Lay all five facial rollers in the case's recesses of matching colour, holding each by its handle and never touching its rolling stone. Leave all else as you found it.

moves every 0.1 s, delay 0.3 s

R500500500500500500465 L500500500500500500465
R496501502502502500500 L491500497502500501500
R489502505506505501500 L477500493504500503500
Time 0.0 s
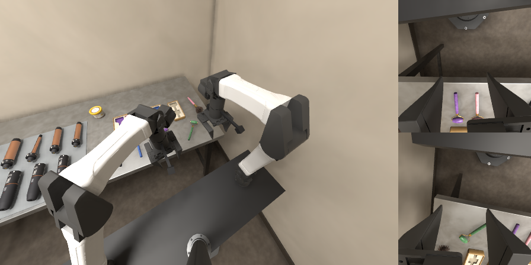C556 R521630334500600500415500447075 L468636302501600500415500447075

R481504508511509502500 L462499488507500505500
R474507511514512502500 L449497486510500506500
R471508512516514503500 L443497483512500506500
R471507513516514503500 L442498481512500507500
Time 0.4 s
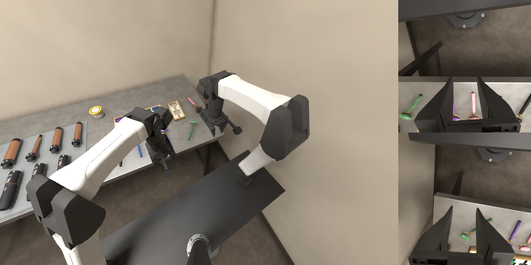C556 R516631336498600509411503454040 L458637299496600506415500447040

R472506513516514503500 L443500480511500507500
R472504514517515503500 L442501481511500507500
R472505513517515502500 L441501482511500507500
R471507512516514502500 L440500484511500508500
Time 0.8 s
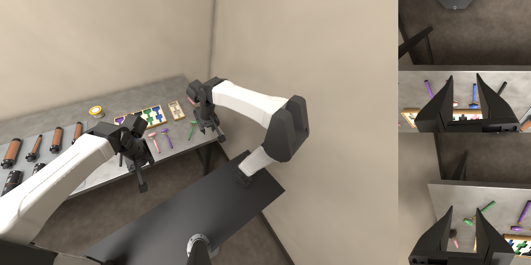C556 R506633340498596528405506470040 L439636293488597520415501447040

R471510511516514502500 L440499484511500508500
R472510510516514502500 L440499484511500507500
R474513509516515502500 L444500484511500507500
R477516509516514502500 L451501485509500506500
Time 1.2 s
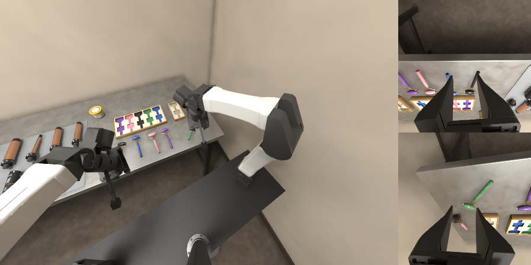C556 R494635345502586550400507493040 L414636286478591536415500447040

R481519508515513502500 L462501488506501504500
R485519507513512502500 L473500491504501502500
R490519505510509502500 L484500494
R495518504507505501500 L493500496501500501500
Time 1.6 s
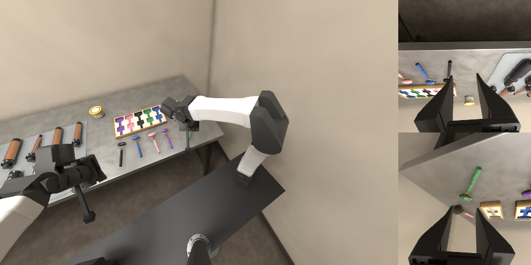C556 R486640348509576564401503510040 L397636281472585544415500447040

R498514502
hold
hold
hold
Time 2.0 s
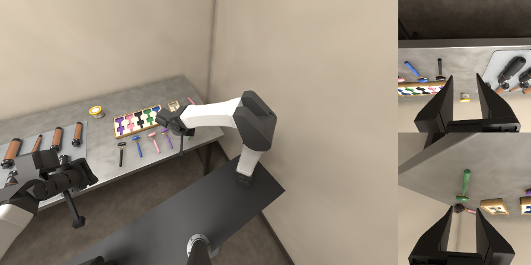C556 R484646350513570570402500518040 L394636280471584546415500447040

R504509507500501500500
R507517515499502500500
R507520517499502500500
R506518516499502501500
R504511510
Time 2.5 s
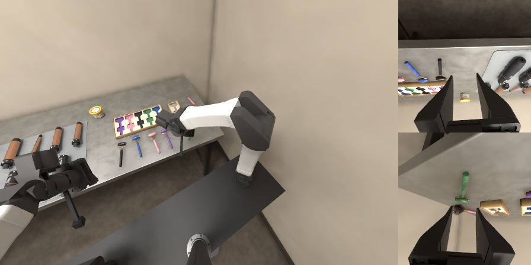C556 R484649353513570570402499519040 L393636280471584546415500447040

hold
R501503501
hold
R501505499499500499494
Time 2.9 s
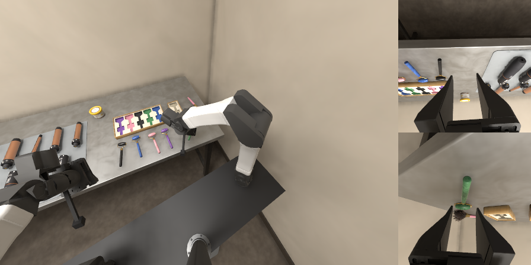C556 R486653357514570570402498521040 L393636280471584546415500447040

R503512498
R505520499498501498492
R504523499
R503520500
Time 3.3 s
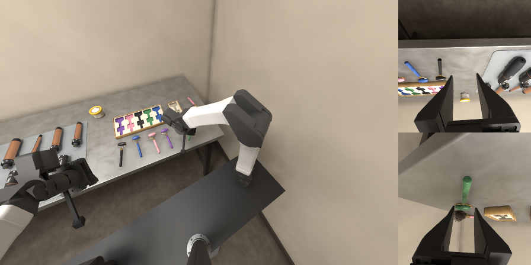C556 R486654357514570570402499521034 L393636280471584546415500447040

R503515500
R502511499
R502509499499501499474
hold
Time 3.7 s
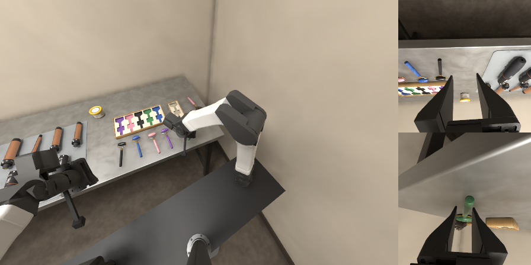C556 R487661357515571569402500522026 L393636280471584546415500447040

hold
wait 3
R505487498
R502468500498499498500
R483458508498494500500
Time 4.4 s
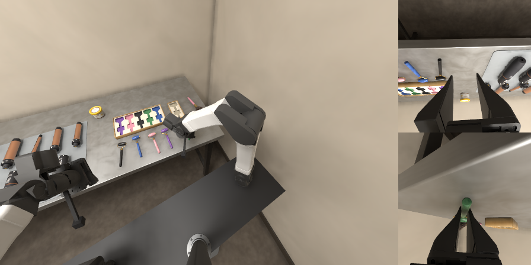C556 R486661357515570570402499522011 L393636280471584546415500447040

R459461517500488502500
R443474523501484503500
R440488523501483502500
R439498521500482501500
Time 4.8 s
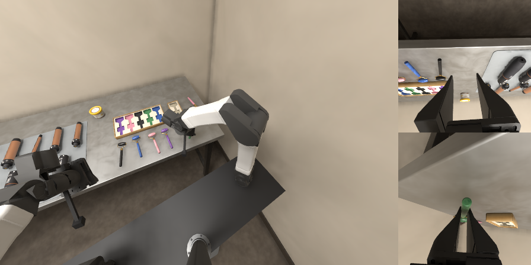C556 R481650358511573568401502514011 L393636280471584546415500447040

R438500521500482501500
R436500523500482501500
R434500523500482501500
R436501523500483501500
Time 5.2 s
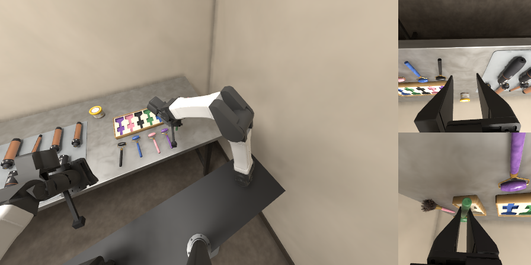C556 R461648365497573568400501494011 L393636280471584546415500447040

R441502521500483501500
R453502518500486500500
R463503513500489500500
R471504509500492500500
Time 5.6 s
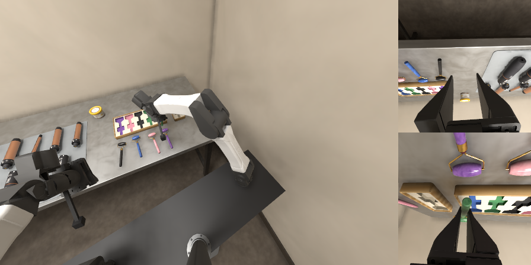C556 R438648374481573565404500472011 L393636280471584546415500447040

R477507507500494500500
R485508507
R492509503
R496505501
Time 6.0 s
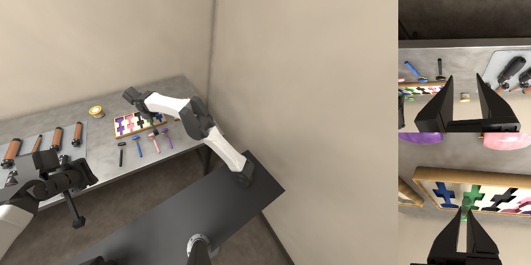C556 R424650379472574562409499460011 L393636280471584546415500447040

hold
R498500502
hold
R498501502501500501500
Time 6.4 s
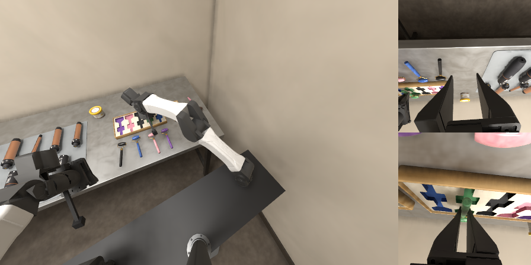C556 R422653379472574561409500458011 L393636280471584546415500447040

hold
hold
R497501502502499502500
R496503501503498504500
R497506501
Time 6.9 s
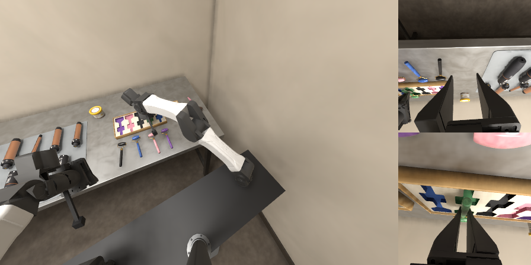C556 R422653379471574561409500458011 L393636280471584546415500447040

R497506500502499502500
R500506500501500500500
R503509498500500499500
R505510498
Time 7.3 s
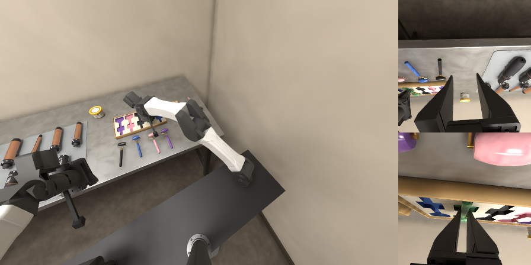C556 R421658379469572562410499457011 L393636280471584546415500447040

hold
R503512495498499497500
hold
hold
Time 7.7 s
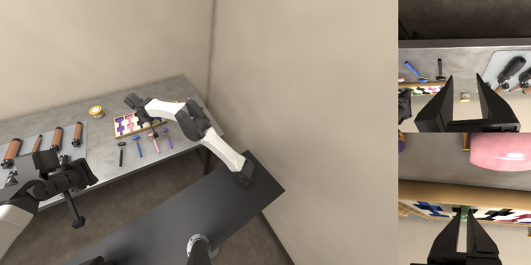C556 R421658380468570563410498457011 L393636280471584546415500447040

R504510497498500497511
hold
hold
hold
hold
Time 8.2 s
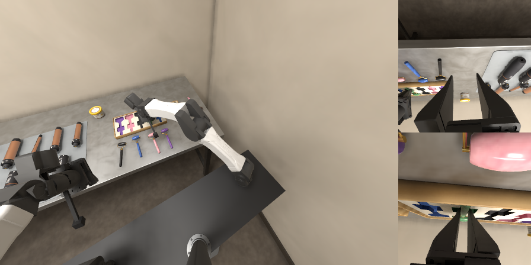C556 R421658380468571563410498457022 L393636280471584546415500447040

hold
R505491495
R506473491498499497518
R502466478497499498500
R494468463
R490476450498499500500
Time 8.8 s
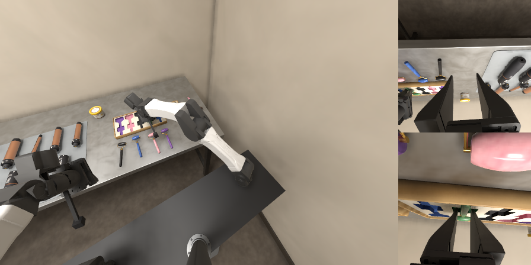C556 R422655379470572562410500457023 L393636280471584546415500447040

R490484445
R493490443498499500500
R494495442
R494498442498500499500
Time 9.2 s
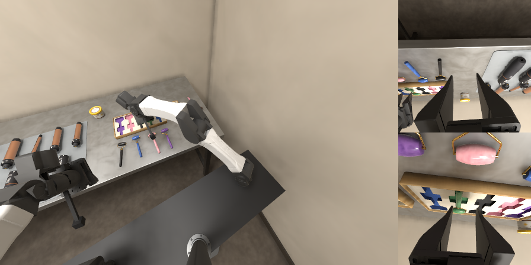C556 R420648365470575559410500456040 L394636280471584546415500447040

R494502442498500499500
R496506448498500499500
R499510457499500499500
R501513475
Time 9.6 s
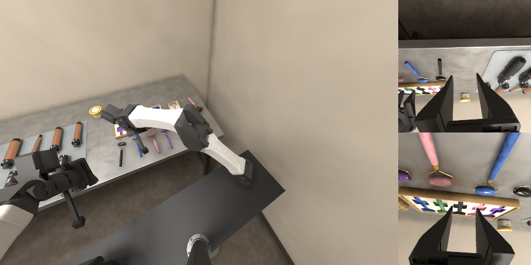C556 R418647343470577557411499455040 L393636280471584546415500447040

R502513490500500500500
R501507497
hold
hold
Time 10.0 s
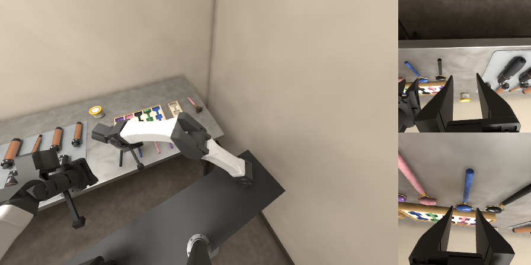C556 R418653329472578556411500455040 L393636280471584546415500447040

hold
R499501502500501503494
R500506503500502504487
R502514502500501502500
R503517501500501500500
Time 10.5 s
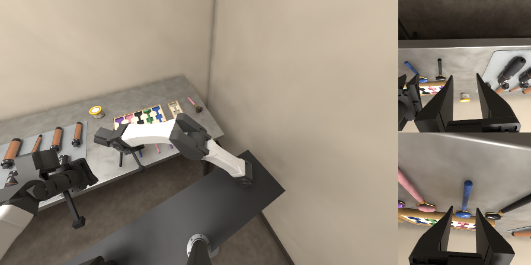C556 R418655329472578555411500454040 L393636280471584546415500447040

R503514500500500499500
R503511501500501498500
R504509503
R504508503
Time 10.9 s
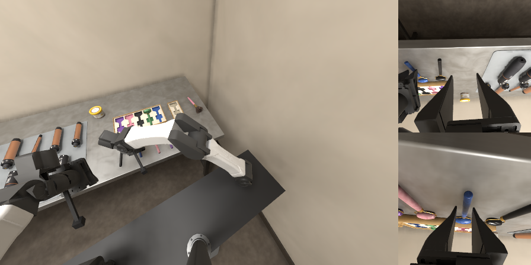C556 R418660328471578556411499455027 L393636280471584546415500447040

R503508500500500498473
hold
hold
hold
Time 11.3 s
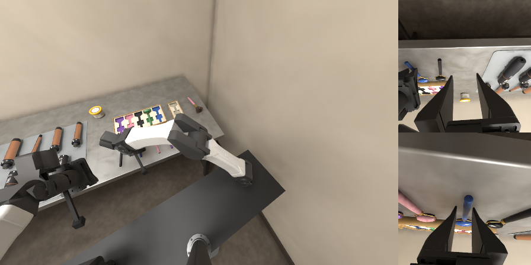C556 R418660328471578556411498455025 L393636280471584546415500447040

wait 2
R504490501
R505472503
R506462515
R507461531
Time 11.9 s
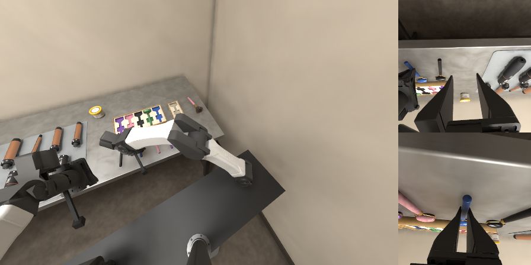C556 R419658329472578556410500455011 L393636280471584546415500447040

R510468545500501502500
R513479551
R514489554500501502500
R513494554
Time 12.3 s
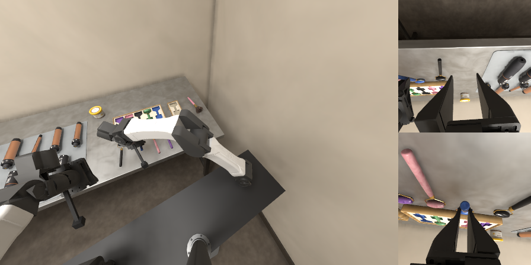C556 R422650338474579555410501456013 L393636280471584546415500447040

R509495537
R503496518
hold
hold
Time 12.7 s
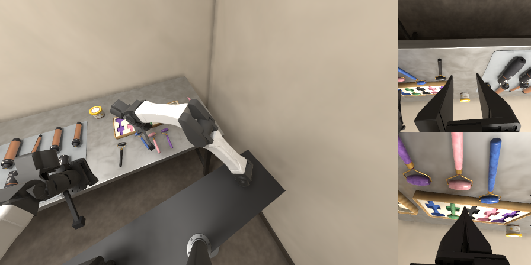C556 R427647356473579555410500457000 L393636280471584546415500447040

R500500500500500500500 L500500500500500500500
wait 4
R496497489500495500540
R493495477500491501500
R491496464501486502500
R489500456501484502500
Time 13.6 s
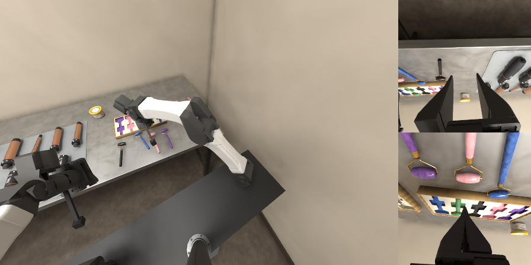C556 R427646358473579556410500457000 L394636280471584546415500447040

R490507459501484502500
R492513470501487502500
R497515484501492502500
R499513493
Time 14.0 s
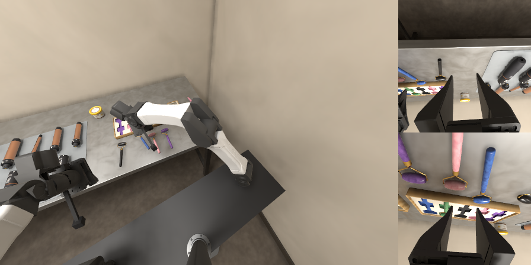C556 R423648342462578549420499440040 L394636280471584546415500447040

hold
R499500499
hold
hold
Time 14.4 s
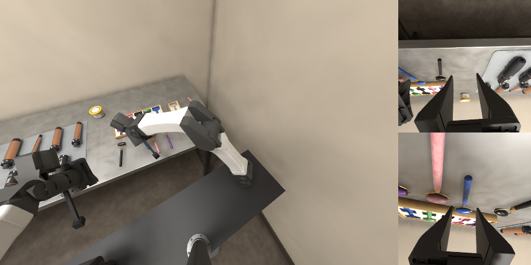C556 R423653338458577547424499435040 L394636280471584546415500447040

R500509500500499500494
R501519501500499499486
R501523499
R501520498
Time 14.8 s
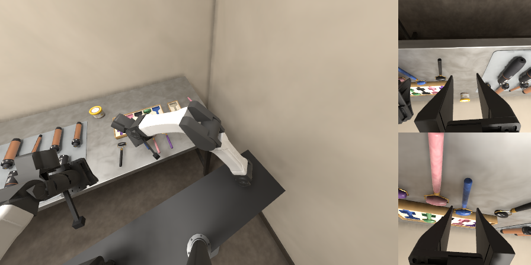C556 R423654339457577548424498435034 L394636280471584546415500447040

R502516498
R503513500499500499500
hold
R502508498
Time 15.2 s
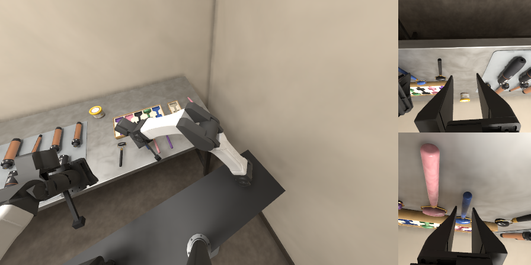C556 R423660339457577548425499434026 L394636280471584546415500447040

R502508499499499498474
hold
hold
hold
hold
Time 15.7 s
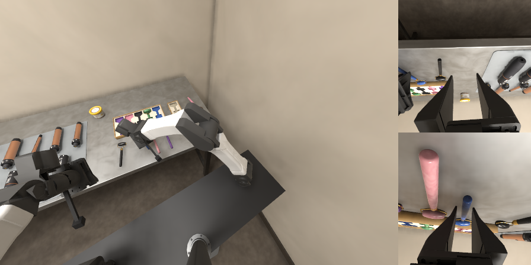C556 R423660339457577547425498434012 L393636280471584546415500447040

hold
R505487498
R506467498500501498500
R507455513500503499500
R505451530500506502500
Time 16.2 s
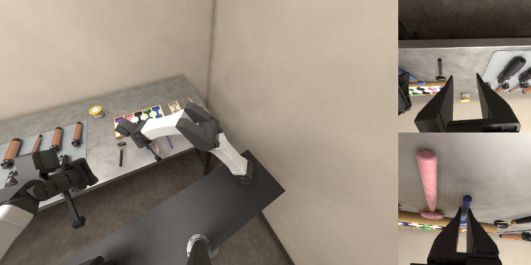C556 R423660338457578547425499434011 L394636280471584546415500447040

R503460545501508504500
R506473556501509504500
R508489561501509502500
R510501562500509501500
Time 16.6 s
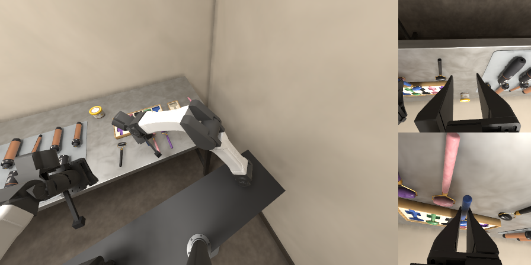C556 R427647346463580548421500438011 L393636280471584546415500447040

R512506559500509500500
R513506556500509500500
R511508550500508500500
R508511542500506501500
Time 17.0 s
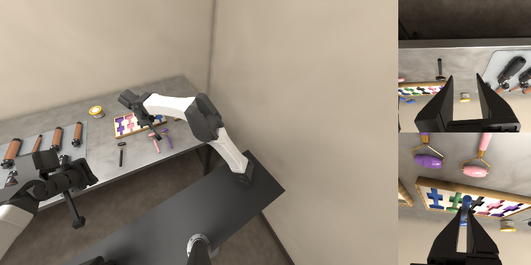C556 R430645369467579552414498448011 L394636280471584546415500447040

R505513527500504501500
R503513514
R501507507
R498503503
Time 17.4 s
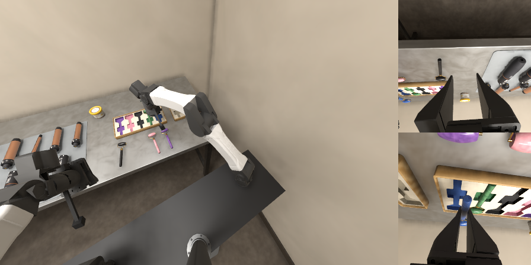C556 R433650384472579554410498456011 L394636280471584546415500447040

hold
hold
R501504503501500500500
R504509505502500501500
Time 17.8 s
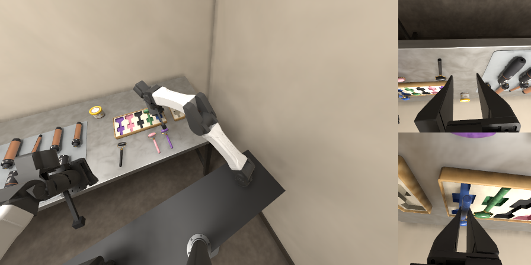C556 R434652385472579554410498456011 L394636280471584546415500447040

R504513503
R503511502501500500500
R500507502501500500500
R501507502500500499500
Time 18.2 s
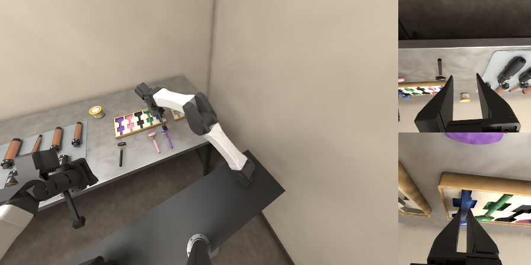C556 R435657386473579555410499456011 L393636280471584546415500447040

R503508503
hold
hold
R502508501500500499511
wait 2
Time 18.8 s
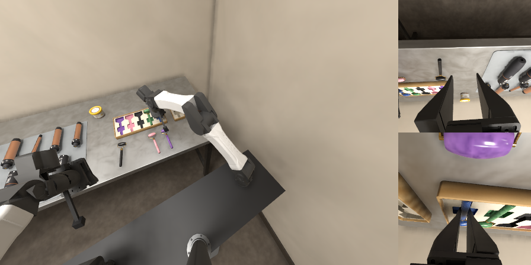C556 R435658386472579555410499456011 L394636280471584546415500447040

hold
R503508500499500498500
hold
R503508500
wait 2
R504488500 L502502515503503501500
R506468499499500498518 L504504531505506502500
R510453496499499499500 L505507548508509503500
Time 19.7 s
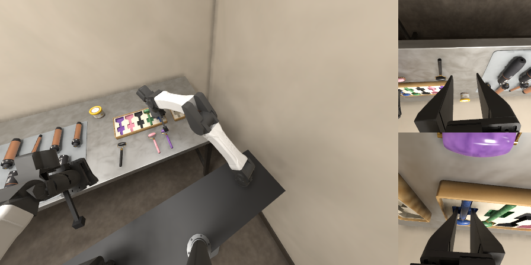C556 R435658386472578556410499456022 L394636280471584546415500447040

R516448493499498499500 L507509558509511504500
R521451491499498500500 L507512564511512505500
R525459490500498500500 L507515563511512505500
R533471485500498500500 L506522549510511504500
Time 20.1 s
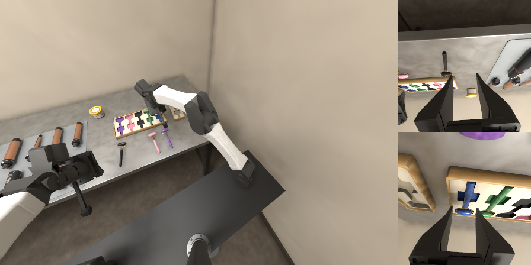C556 R438646384474581553411500455040 L395639295473579556410501456040

R542483479499498500500 L505528535508509503500
R549492475498497499500 L504528521505506502500
R551498475498497499500 L503524510
R552500475498497499500 L502516503
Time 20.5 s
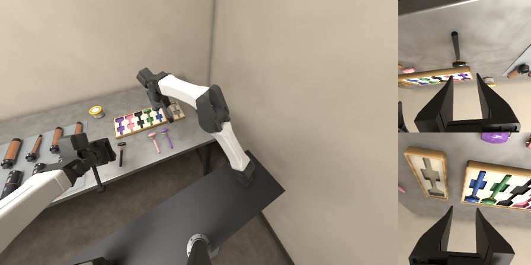C556 R450634379473581552412500453040 L397646315478569569405501468040

R553501474498497499500
R552501475498497499500
R552502476498497499500
R548501478
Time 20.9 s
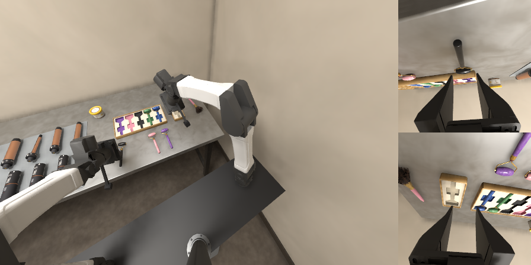C556 R472634369472583549414500450040 L397652317478567571405500470040

R542500481499498500500
R531500485
R521500490
R511500495500499500500
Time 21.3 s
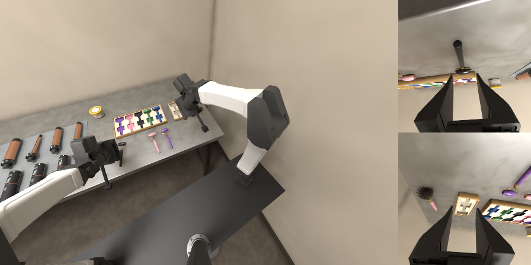C556 R488634362472584547415500448040 L397652317478567571405500470040

R505500498
hold
hold
L506516499499501499494
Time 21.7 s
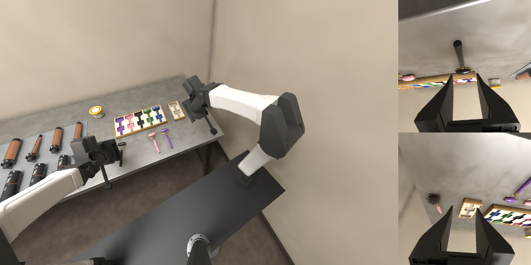C556 R493634360471584546415500447040 L397652317478567571405500470040

L509529498499501498486
L508531497498501498500
L503523498
L501513500
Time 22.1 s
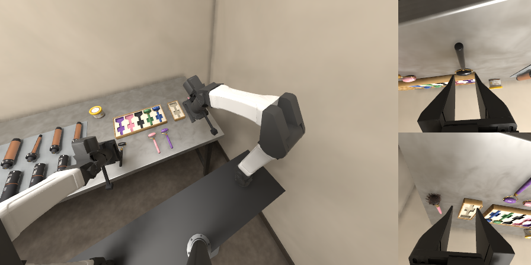C556 R493634360471584546415500447040 L398656317479568571404501471026

L502511499
L501511497498501499500
L503511497497501499474
hold
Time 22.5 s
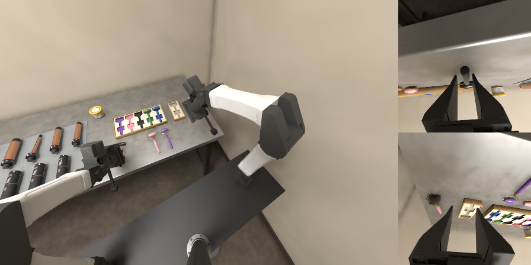C556 R493634360471584546415500447040 L398661317479567571404501471026

hold
hold
hold
hold
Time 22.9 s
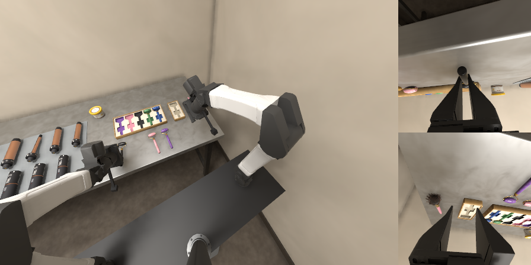C556 R493634360471584546415500447040 L398661317479567571404501471010

L502489494
L502470496
L506461513499499499500
L508462539502497499500
L510471559504496500500
L511483565503496500500
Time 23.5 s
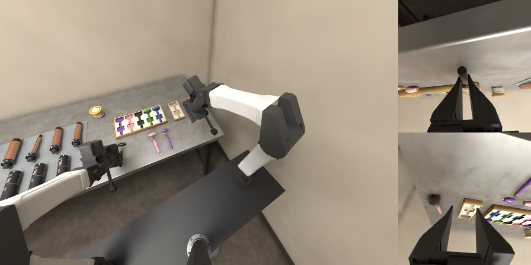C556 R493634360471584546415500447040 L399657315480571567404501471010

L512494565501496500500
L513499565500495500500
L513501564500495500500
L512501561501496500500
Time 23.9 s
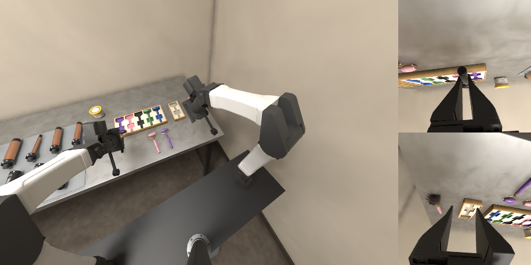C556 R493634360471584546415500447040 L403648339476570567406502465010

L509500549501497500500
L506500536501497500500
L504499525
L504499520
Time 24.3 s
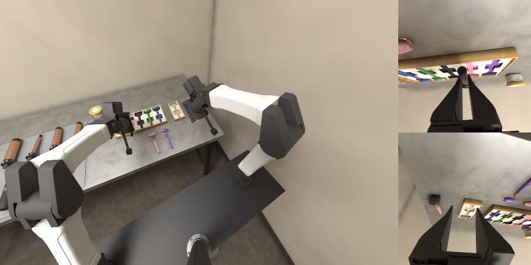C556 R493634360471584546415500447040 L406649361473570566408502460010

L503498515501499501500
L503498511
L502498509
L501498508
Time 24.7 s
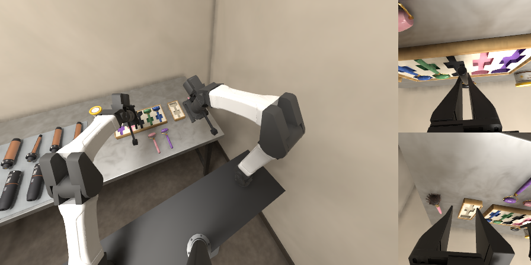C556 R493634360471584546415500447040 L408649368472571565409502459010

L501498508502499500500
L502498508
L502498508
L501498507501499500500
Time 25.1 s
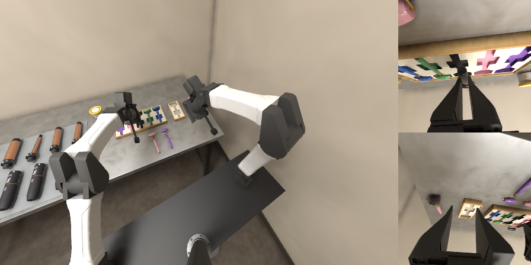C556 R493634360471584546415500447040 L408650370471571565409501458010

L501498508
L502500509
L502505509
L501509508
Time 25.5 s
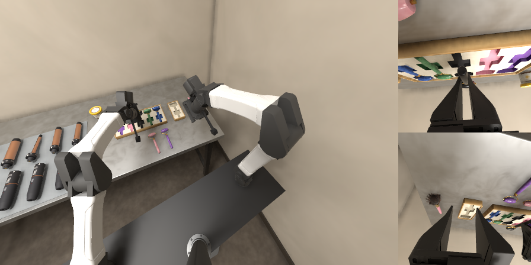C556 R493634360471584546415500447040 L409650371471571564409501458010

L500507506
hold
hold
hold
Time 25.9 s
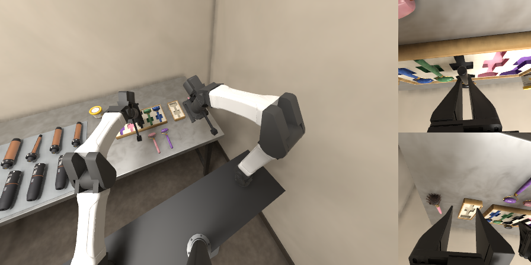C556 R493634360471584546415500447040 L409654373471572564409501458010

L502497506504498501500
L502498507506498502500
L502502505505498502500
L501503502
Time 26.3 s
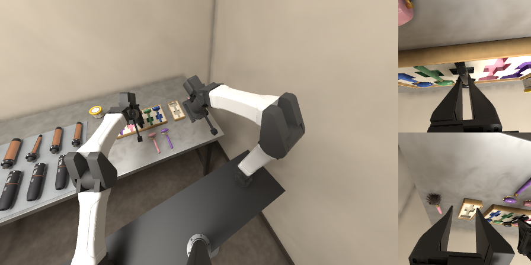C556 R493634360471584546415500447040 L409654374471571564410501457010

L500502502502499501500
L500504501501500500500
L500504501500500500500
hold
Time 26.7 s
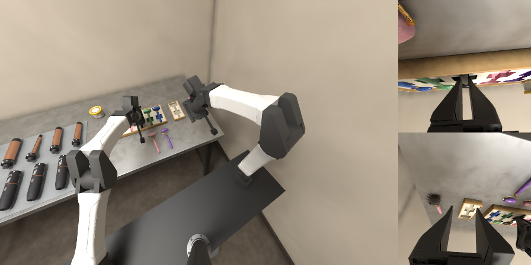C556 R493634360471584546415500447040 L409658374468569565410501456010

hold
L500504500500500500511
L500504500
hold
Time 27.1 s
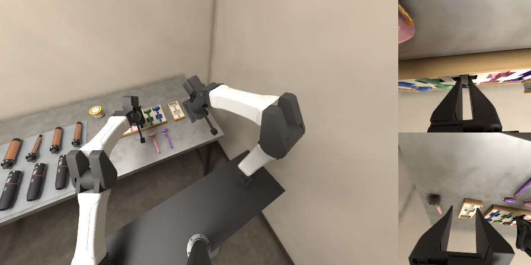C556 R493634360471584546415500447040 L409658374468569565410501456010

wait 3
L501492498
L502480496499500500518
L504472493
L507469492
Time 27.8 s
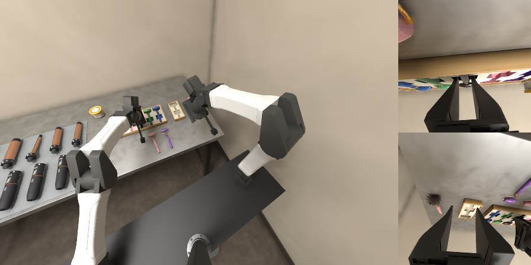C556 R493634360471584546415500447040 L409657374468568566410501456021

L509473492502499500500
L509480492
L507489492501499500500
L505494493
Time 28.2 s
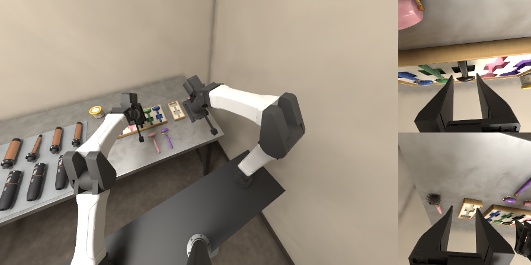C556 R493634360471584546415500447040 L411649372468569565410500456039

L505496493500499500500
L505496492
L508495490
L511494487501499500500
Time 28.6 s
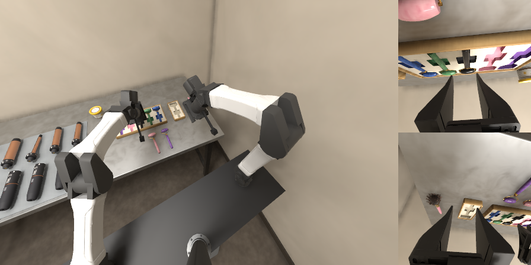C556 R493634360471584546415500447040 L414647369468569565411500455039

L516495480501498500500
L522496473
L528497463501498500500
L533497456501497500500
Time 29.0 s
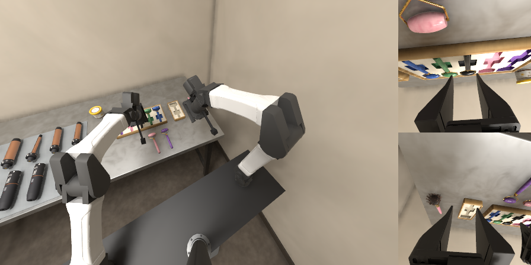C556 R493634360471584546415500447040 L417647365467569564411500454039

L535499452501496500500
L534501454
L528508460501497500500
L522514468
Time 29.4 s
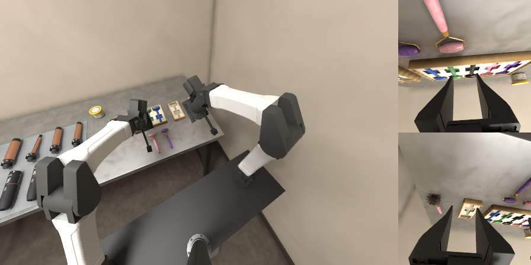C556 R493634360471584546415500447040 L428646351465569563413501451039

L513517480500498500500
L505516491
L502508498
hold
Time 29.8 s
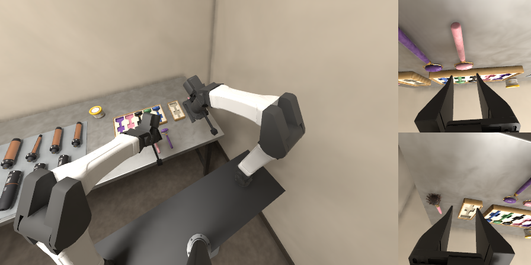C556 R493634360471584546415500447040 L439651337464569563414501449039

hold
hold
L500515496498499501494
L502526494497499502487
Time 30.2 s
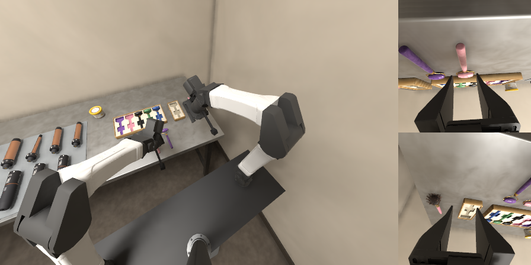C556 R493634360471584546415500447040 L440653336464569563414502449039

L501528495
L501522496
L500514497499499500500
L500513497
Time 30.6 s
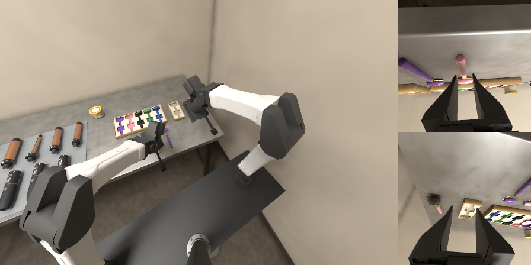C556 R493634360471584546415500447040 L440660335462570561415499448026

L501514496498500500474
hold
hold
L498514493496500500500
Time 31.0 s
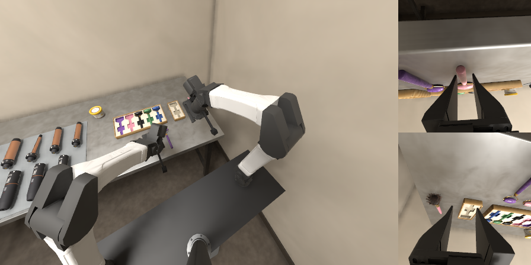C556 R493634360471584546415500447040 L441660335462569562415500448011

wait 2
L498492493
L495471495
L484462506497501500500
L471461525501502499500
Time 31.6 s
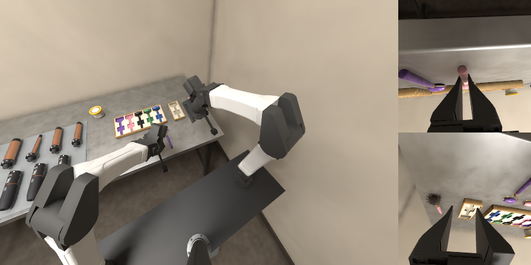C556 R493634360471584546415500447040 L440660335462569561415500448010

L460470538
L455481541504502499500
L454492541
L452498541501503500500
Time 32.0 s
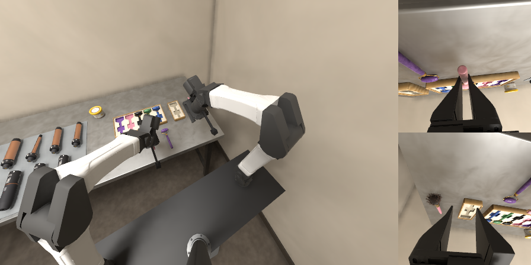C556 R493634360471584546415500447040 L431650340463572559414497450010

L453501541
L455502538500502500500
L462501532501502500500
L470499526
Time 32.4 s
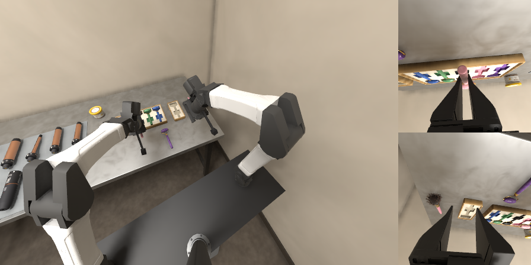C556 R493634360471584546415500447040 L413648355466571561412499452010

L477499520501501500500
L481499517
L485502514
L487504511
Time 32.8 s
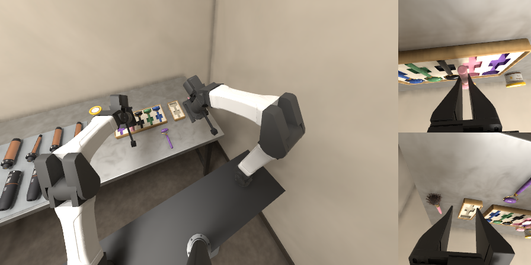C556 R493634360471584546415500447040 L401649364467572562411499454010

L490508509
L493510507
L495507505
hold
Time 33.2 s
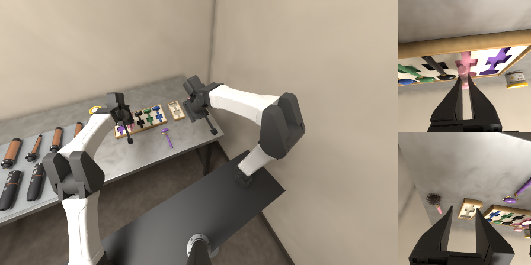C556 R493634360471584546415500447040 L397652368467572561411499454010

hold
hold
L497501502502501501500
L495504501503502501500
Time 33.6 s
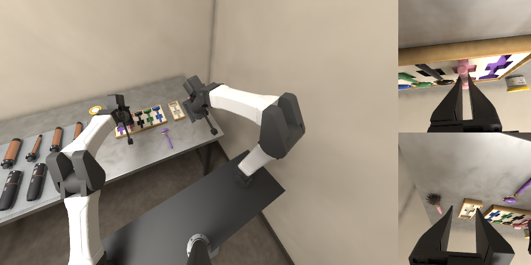C556 R493634360471584546415500447040 L396654368467572561411498454010

L495509499
L496509500501500500500
L496509499500500500500
L497512496498500500500
L497512495497500500500
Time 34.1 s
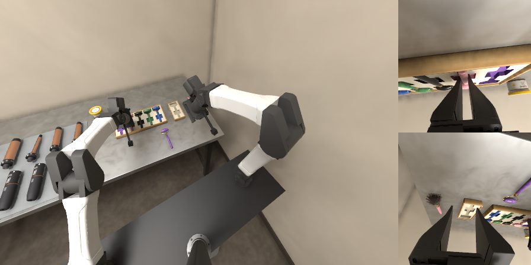C556 R493634360471584546415500447040 L395658368468571563410499456010

hold
hold
L498512494496499500511
hold
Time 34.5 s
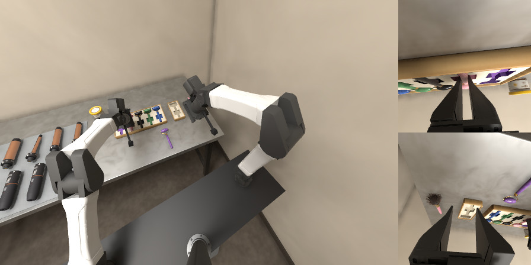C556 R493634360471584546415500447040 L395658369468570564410499456010

hold
hold
hold
hold
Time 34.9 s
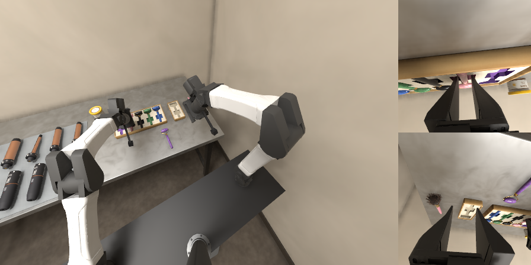C556 R493634360471584546415500447040 L395658369468570564410499456021

L498499495
L499486495496500499518
L503476494
L509475492
L514480490
L523483491501499500500
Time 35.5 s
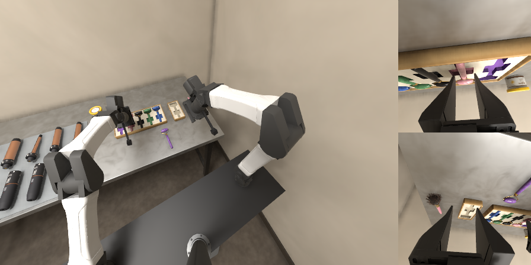C556 R493634360471584546415500447040 L396652368468572562410498456039

L530485490
L535487488
L541490484502499499500
L547494481
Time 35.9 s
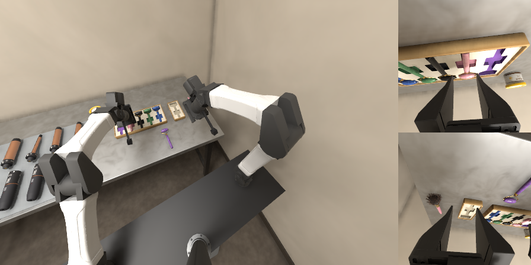C556 R493634360471584546415500447040 L403648364468573560411498455039

L551497476
L553499475500498500500
L553499476
L554499478501498500500
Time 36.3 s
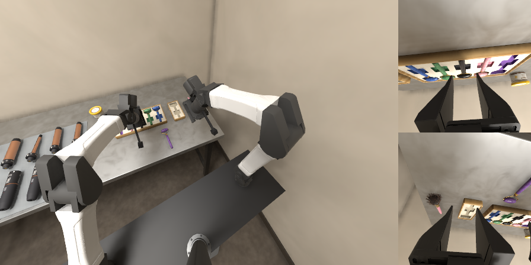C556 R493634360471584546415500447040 L420646357468572561411499455039

L554499477
L552501476501499500500
L544506478501499499500
L534512481
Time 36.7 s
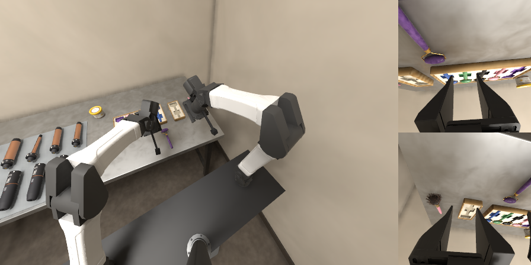C556 R493634360471584546415500447040 L444647348467572561412500453039

L522516487
L509514495
L503508500
hold
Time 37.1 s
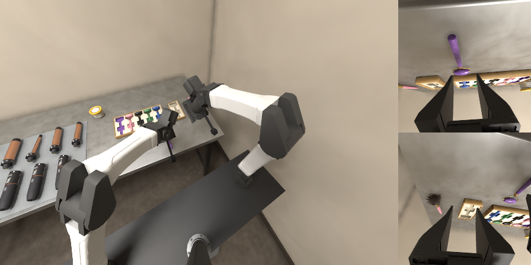C556 R493634360471584546415500447040 L455652342468572561412501452039

hold
L499505499499499501500
hold
hold
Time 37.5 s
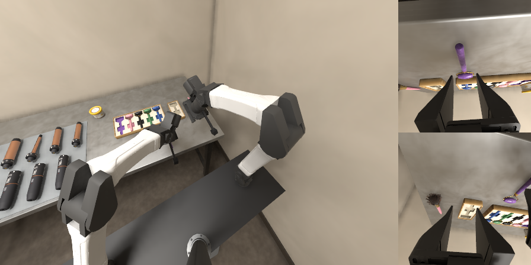C556 R493634360471584546415500447040 L456652342468572562412502453039

L502509503501499500494
L506516504501499500487
L503522500499499501500
L499524494497499502500
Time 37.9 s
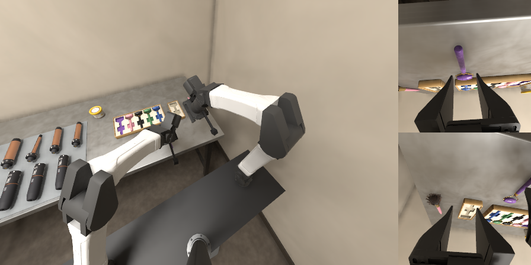C556 R493634360471584546415500447040 L456654343468572562412501452035

L497520493497500502500
L498515495
hold
L499512496498500500474
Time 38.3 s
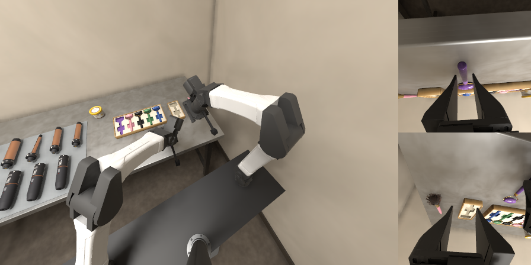C556 R493634360471584546415500447040 L457660342466572560412500452026

L500512496498500500500
hold
hold
hold
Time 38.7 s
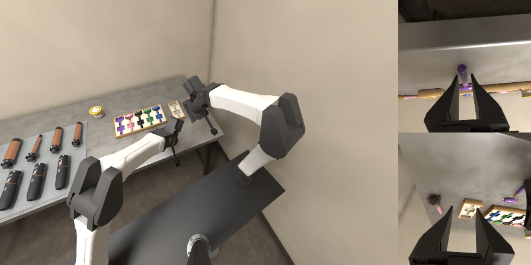C556 R493634360471584546415500447040 L457660342466571561412500452011

hold
L498492495
L496473495
L485462500
L472458509501500499500
L457463518503500498500
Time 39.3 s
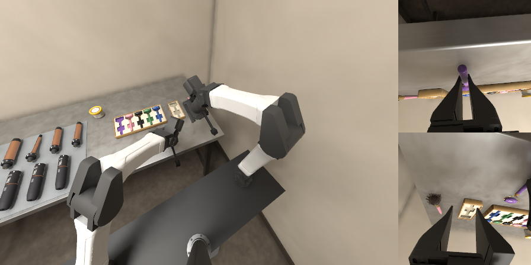C556 R493634360471584546415500447040 L456658341465573559412497452010

L450473522
L447484522503501499500
L447492520
L446493519
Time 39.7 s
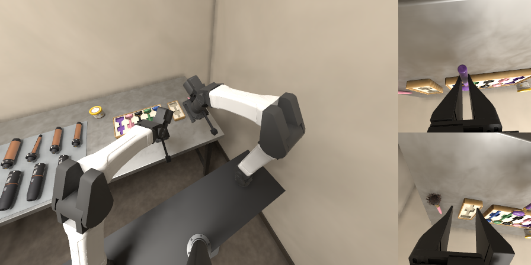C556 R493634360471584546415500447040 L439648345466575558412497452010

L445493518503501499500
L444494518502501500500
L444495519502501500500
L445496520501501500500
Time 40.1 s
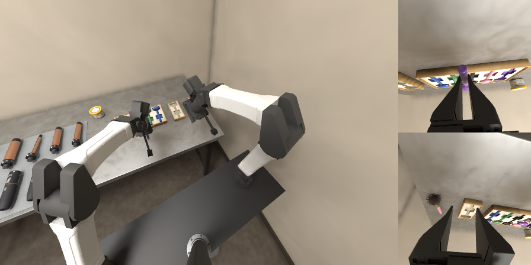C556 R493634360471584546415500447040 L421648350468575558412498453010

L446497520
L449499519501501500500
L454502517
L462505515
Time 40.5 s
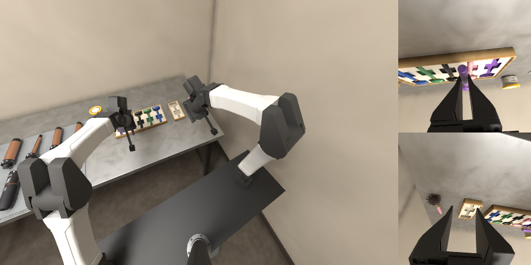C556 R493634360471584546415500447040 L398647357469575559411498455010

L469508513
L479511508
L489512505
L494507504
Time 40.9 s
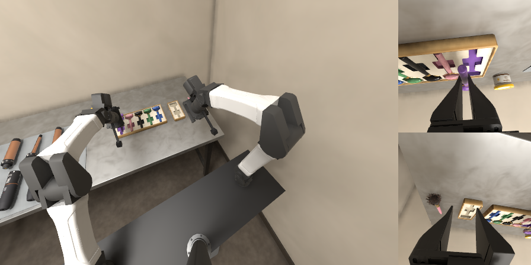C556 R493634360471584546415500447040 L385650361469575559411498455010

L498502504502501500500
hold
hold
L496504501
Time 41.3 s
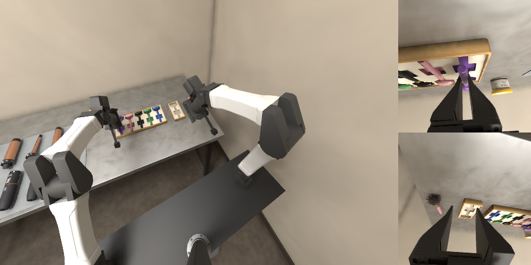C556 R493634360471584546415500447040 L384653362469575559411499455010

L494508500502501501500
L495512499
L498514499500501500500
L499510498
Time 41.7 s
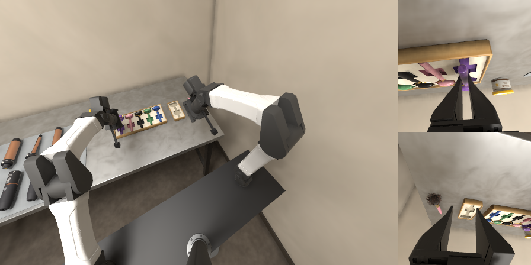C556 R493634360471584546415500447040 L383655361470574560410499456010

L499509496498500500500
L499509495
hold
hold
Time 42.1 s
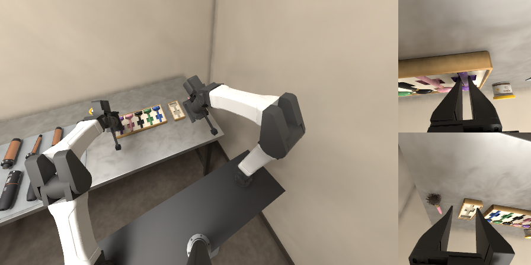C556 R493634360471584546415500447040 L383658362470573561410499457010

L499509495496500499511
L499509495
hold
hold
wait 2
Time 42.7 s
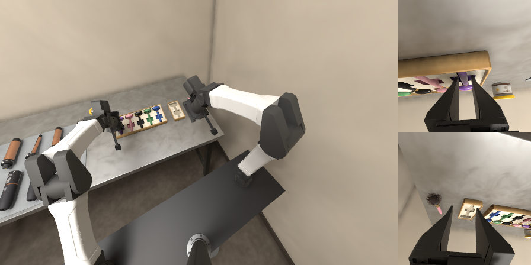C556 R493634360471584546415500447040 L383658361470574560410499457021

L500494496
L501481497498500500518
L499473498
L497469497
L498459492500500500500
L499452487
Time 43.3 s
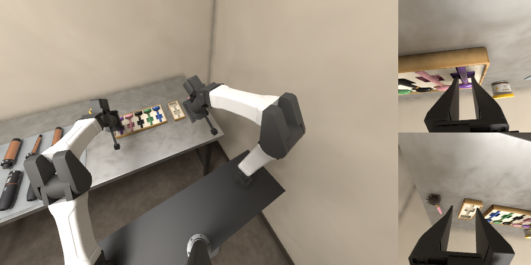C556 R493634360471584546415500447040 L383654361471575559410499457038

L499457484
L499469484
L499482482
L500489478
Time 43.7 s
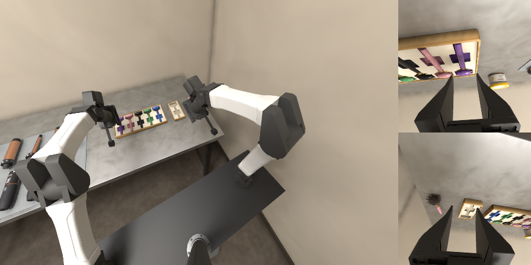C556 R493634360471584546415500447040 L383642357471576558410498457039

L501493471
L502495463
L502497453
L501497445
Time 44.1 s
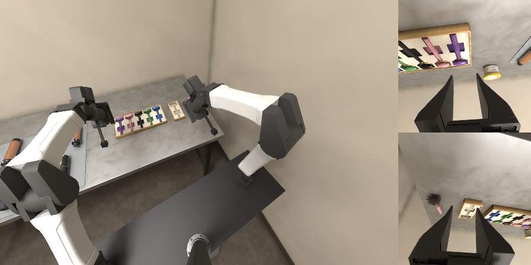C556 R493634360471584546415500447040 L383635350471576558410498457039

L501498439
L501499439
L502501445
L502502453
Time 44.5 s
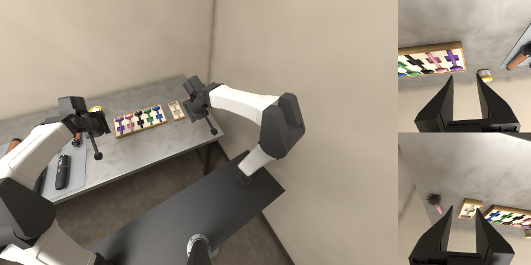C556 R493634360471584546415500447040 L384634329470575559410499456039

L502502463
L502500473
L501500484
L501499493
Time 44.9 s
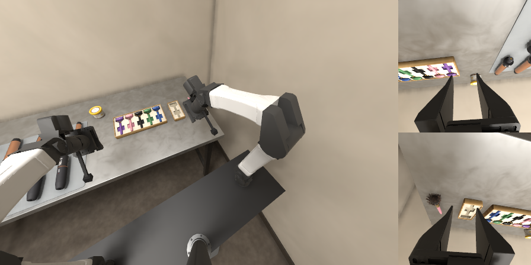C556 R493634360471584546415500447040 L384634313470575559410498457039

hold
hold
hold
hold
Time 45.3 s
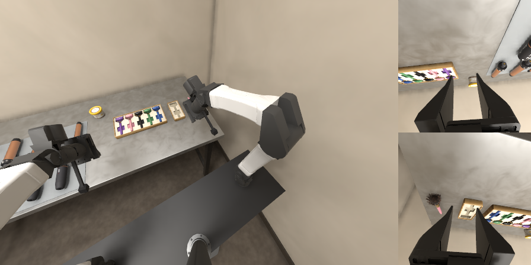C556 R493634360471584546415500447040 L385634307470576558410498457039

hold
hold
hold
hold
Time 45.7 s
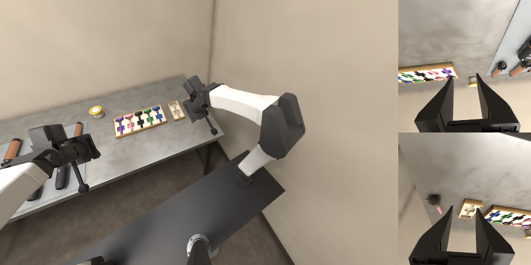C556 R493634360471584546415500447040 L385634307470576558410498457039

hold
hold
hold
hold
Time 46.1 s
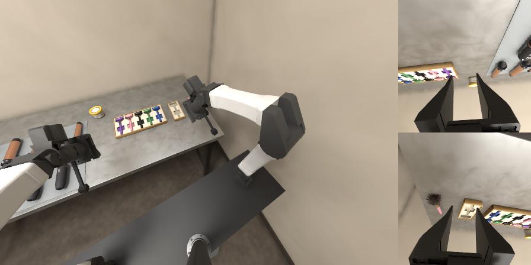C556 R493634360471584546415500447040 L385634307470576558410498457039

done
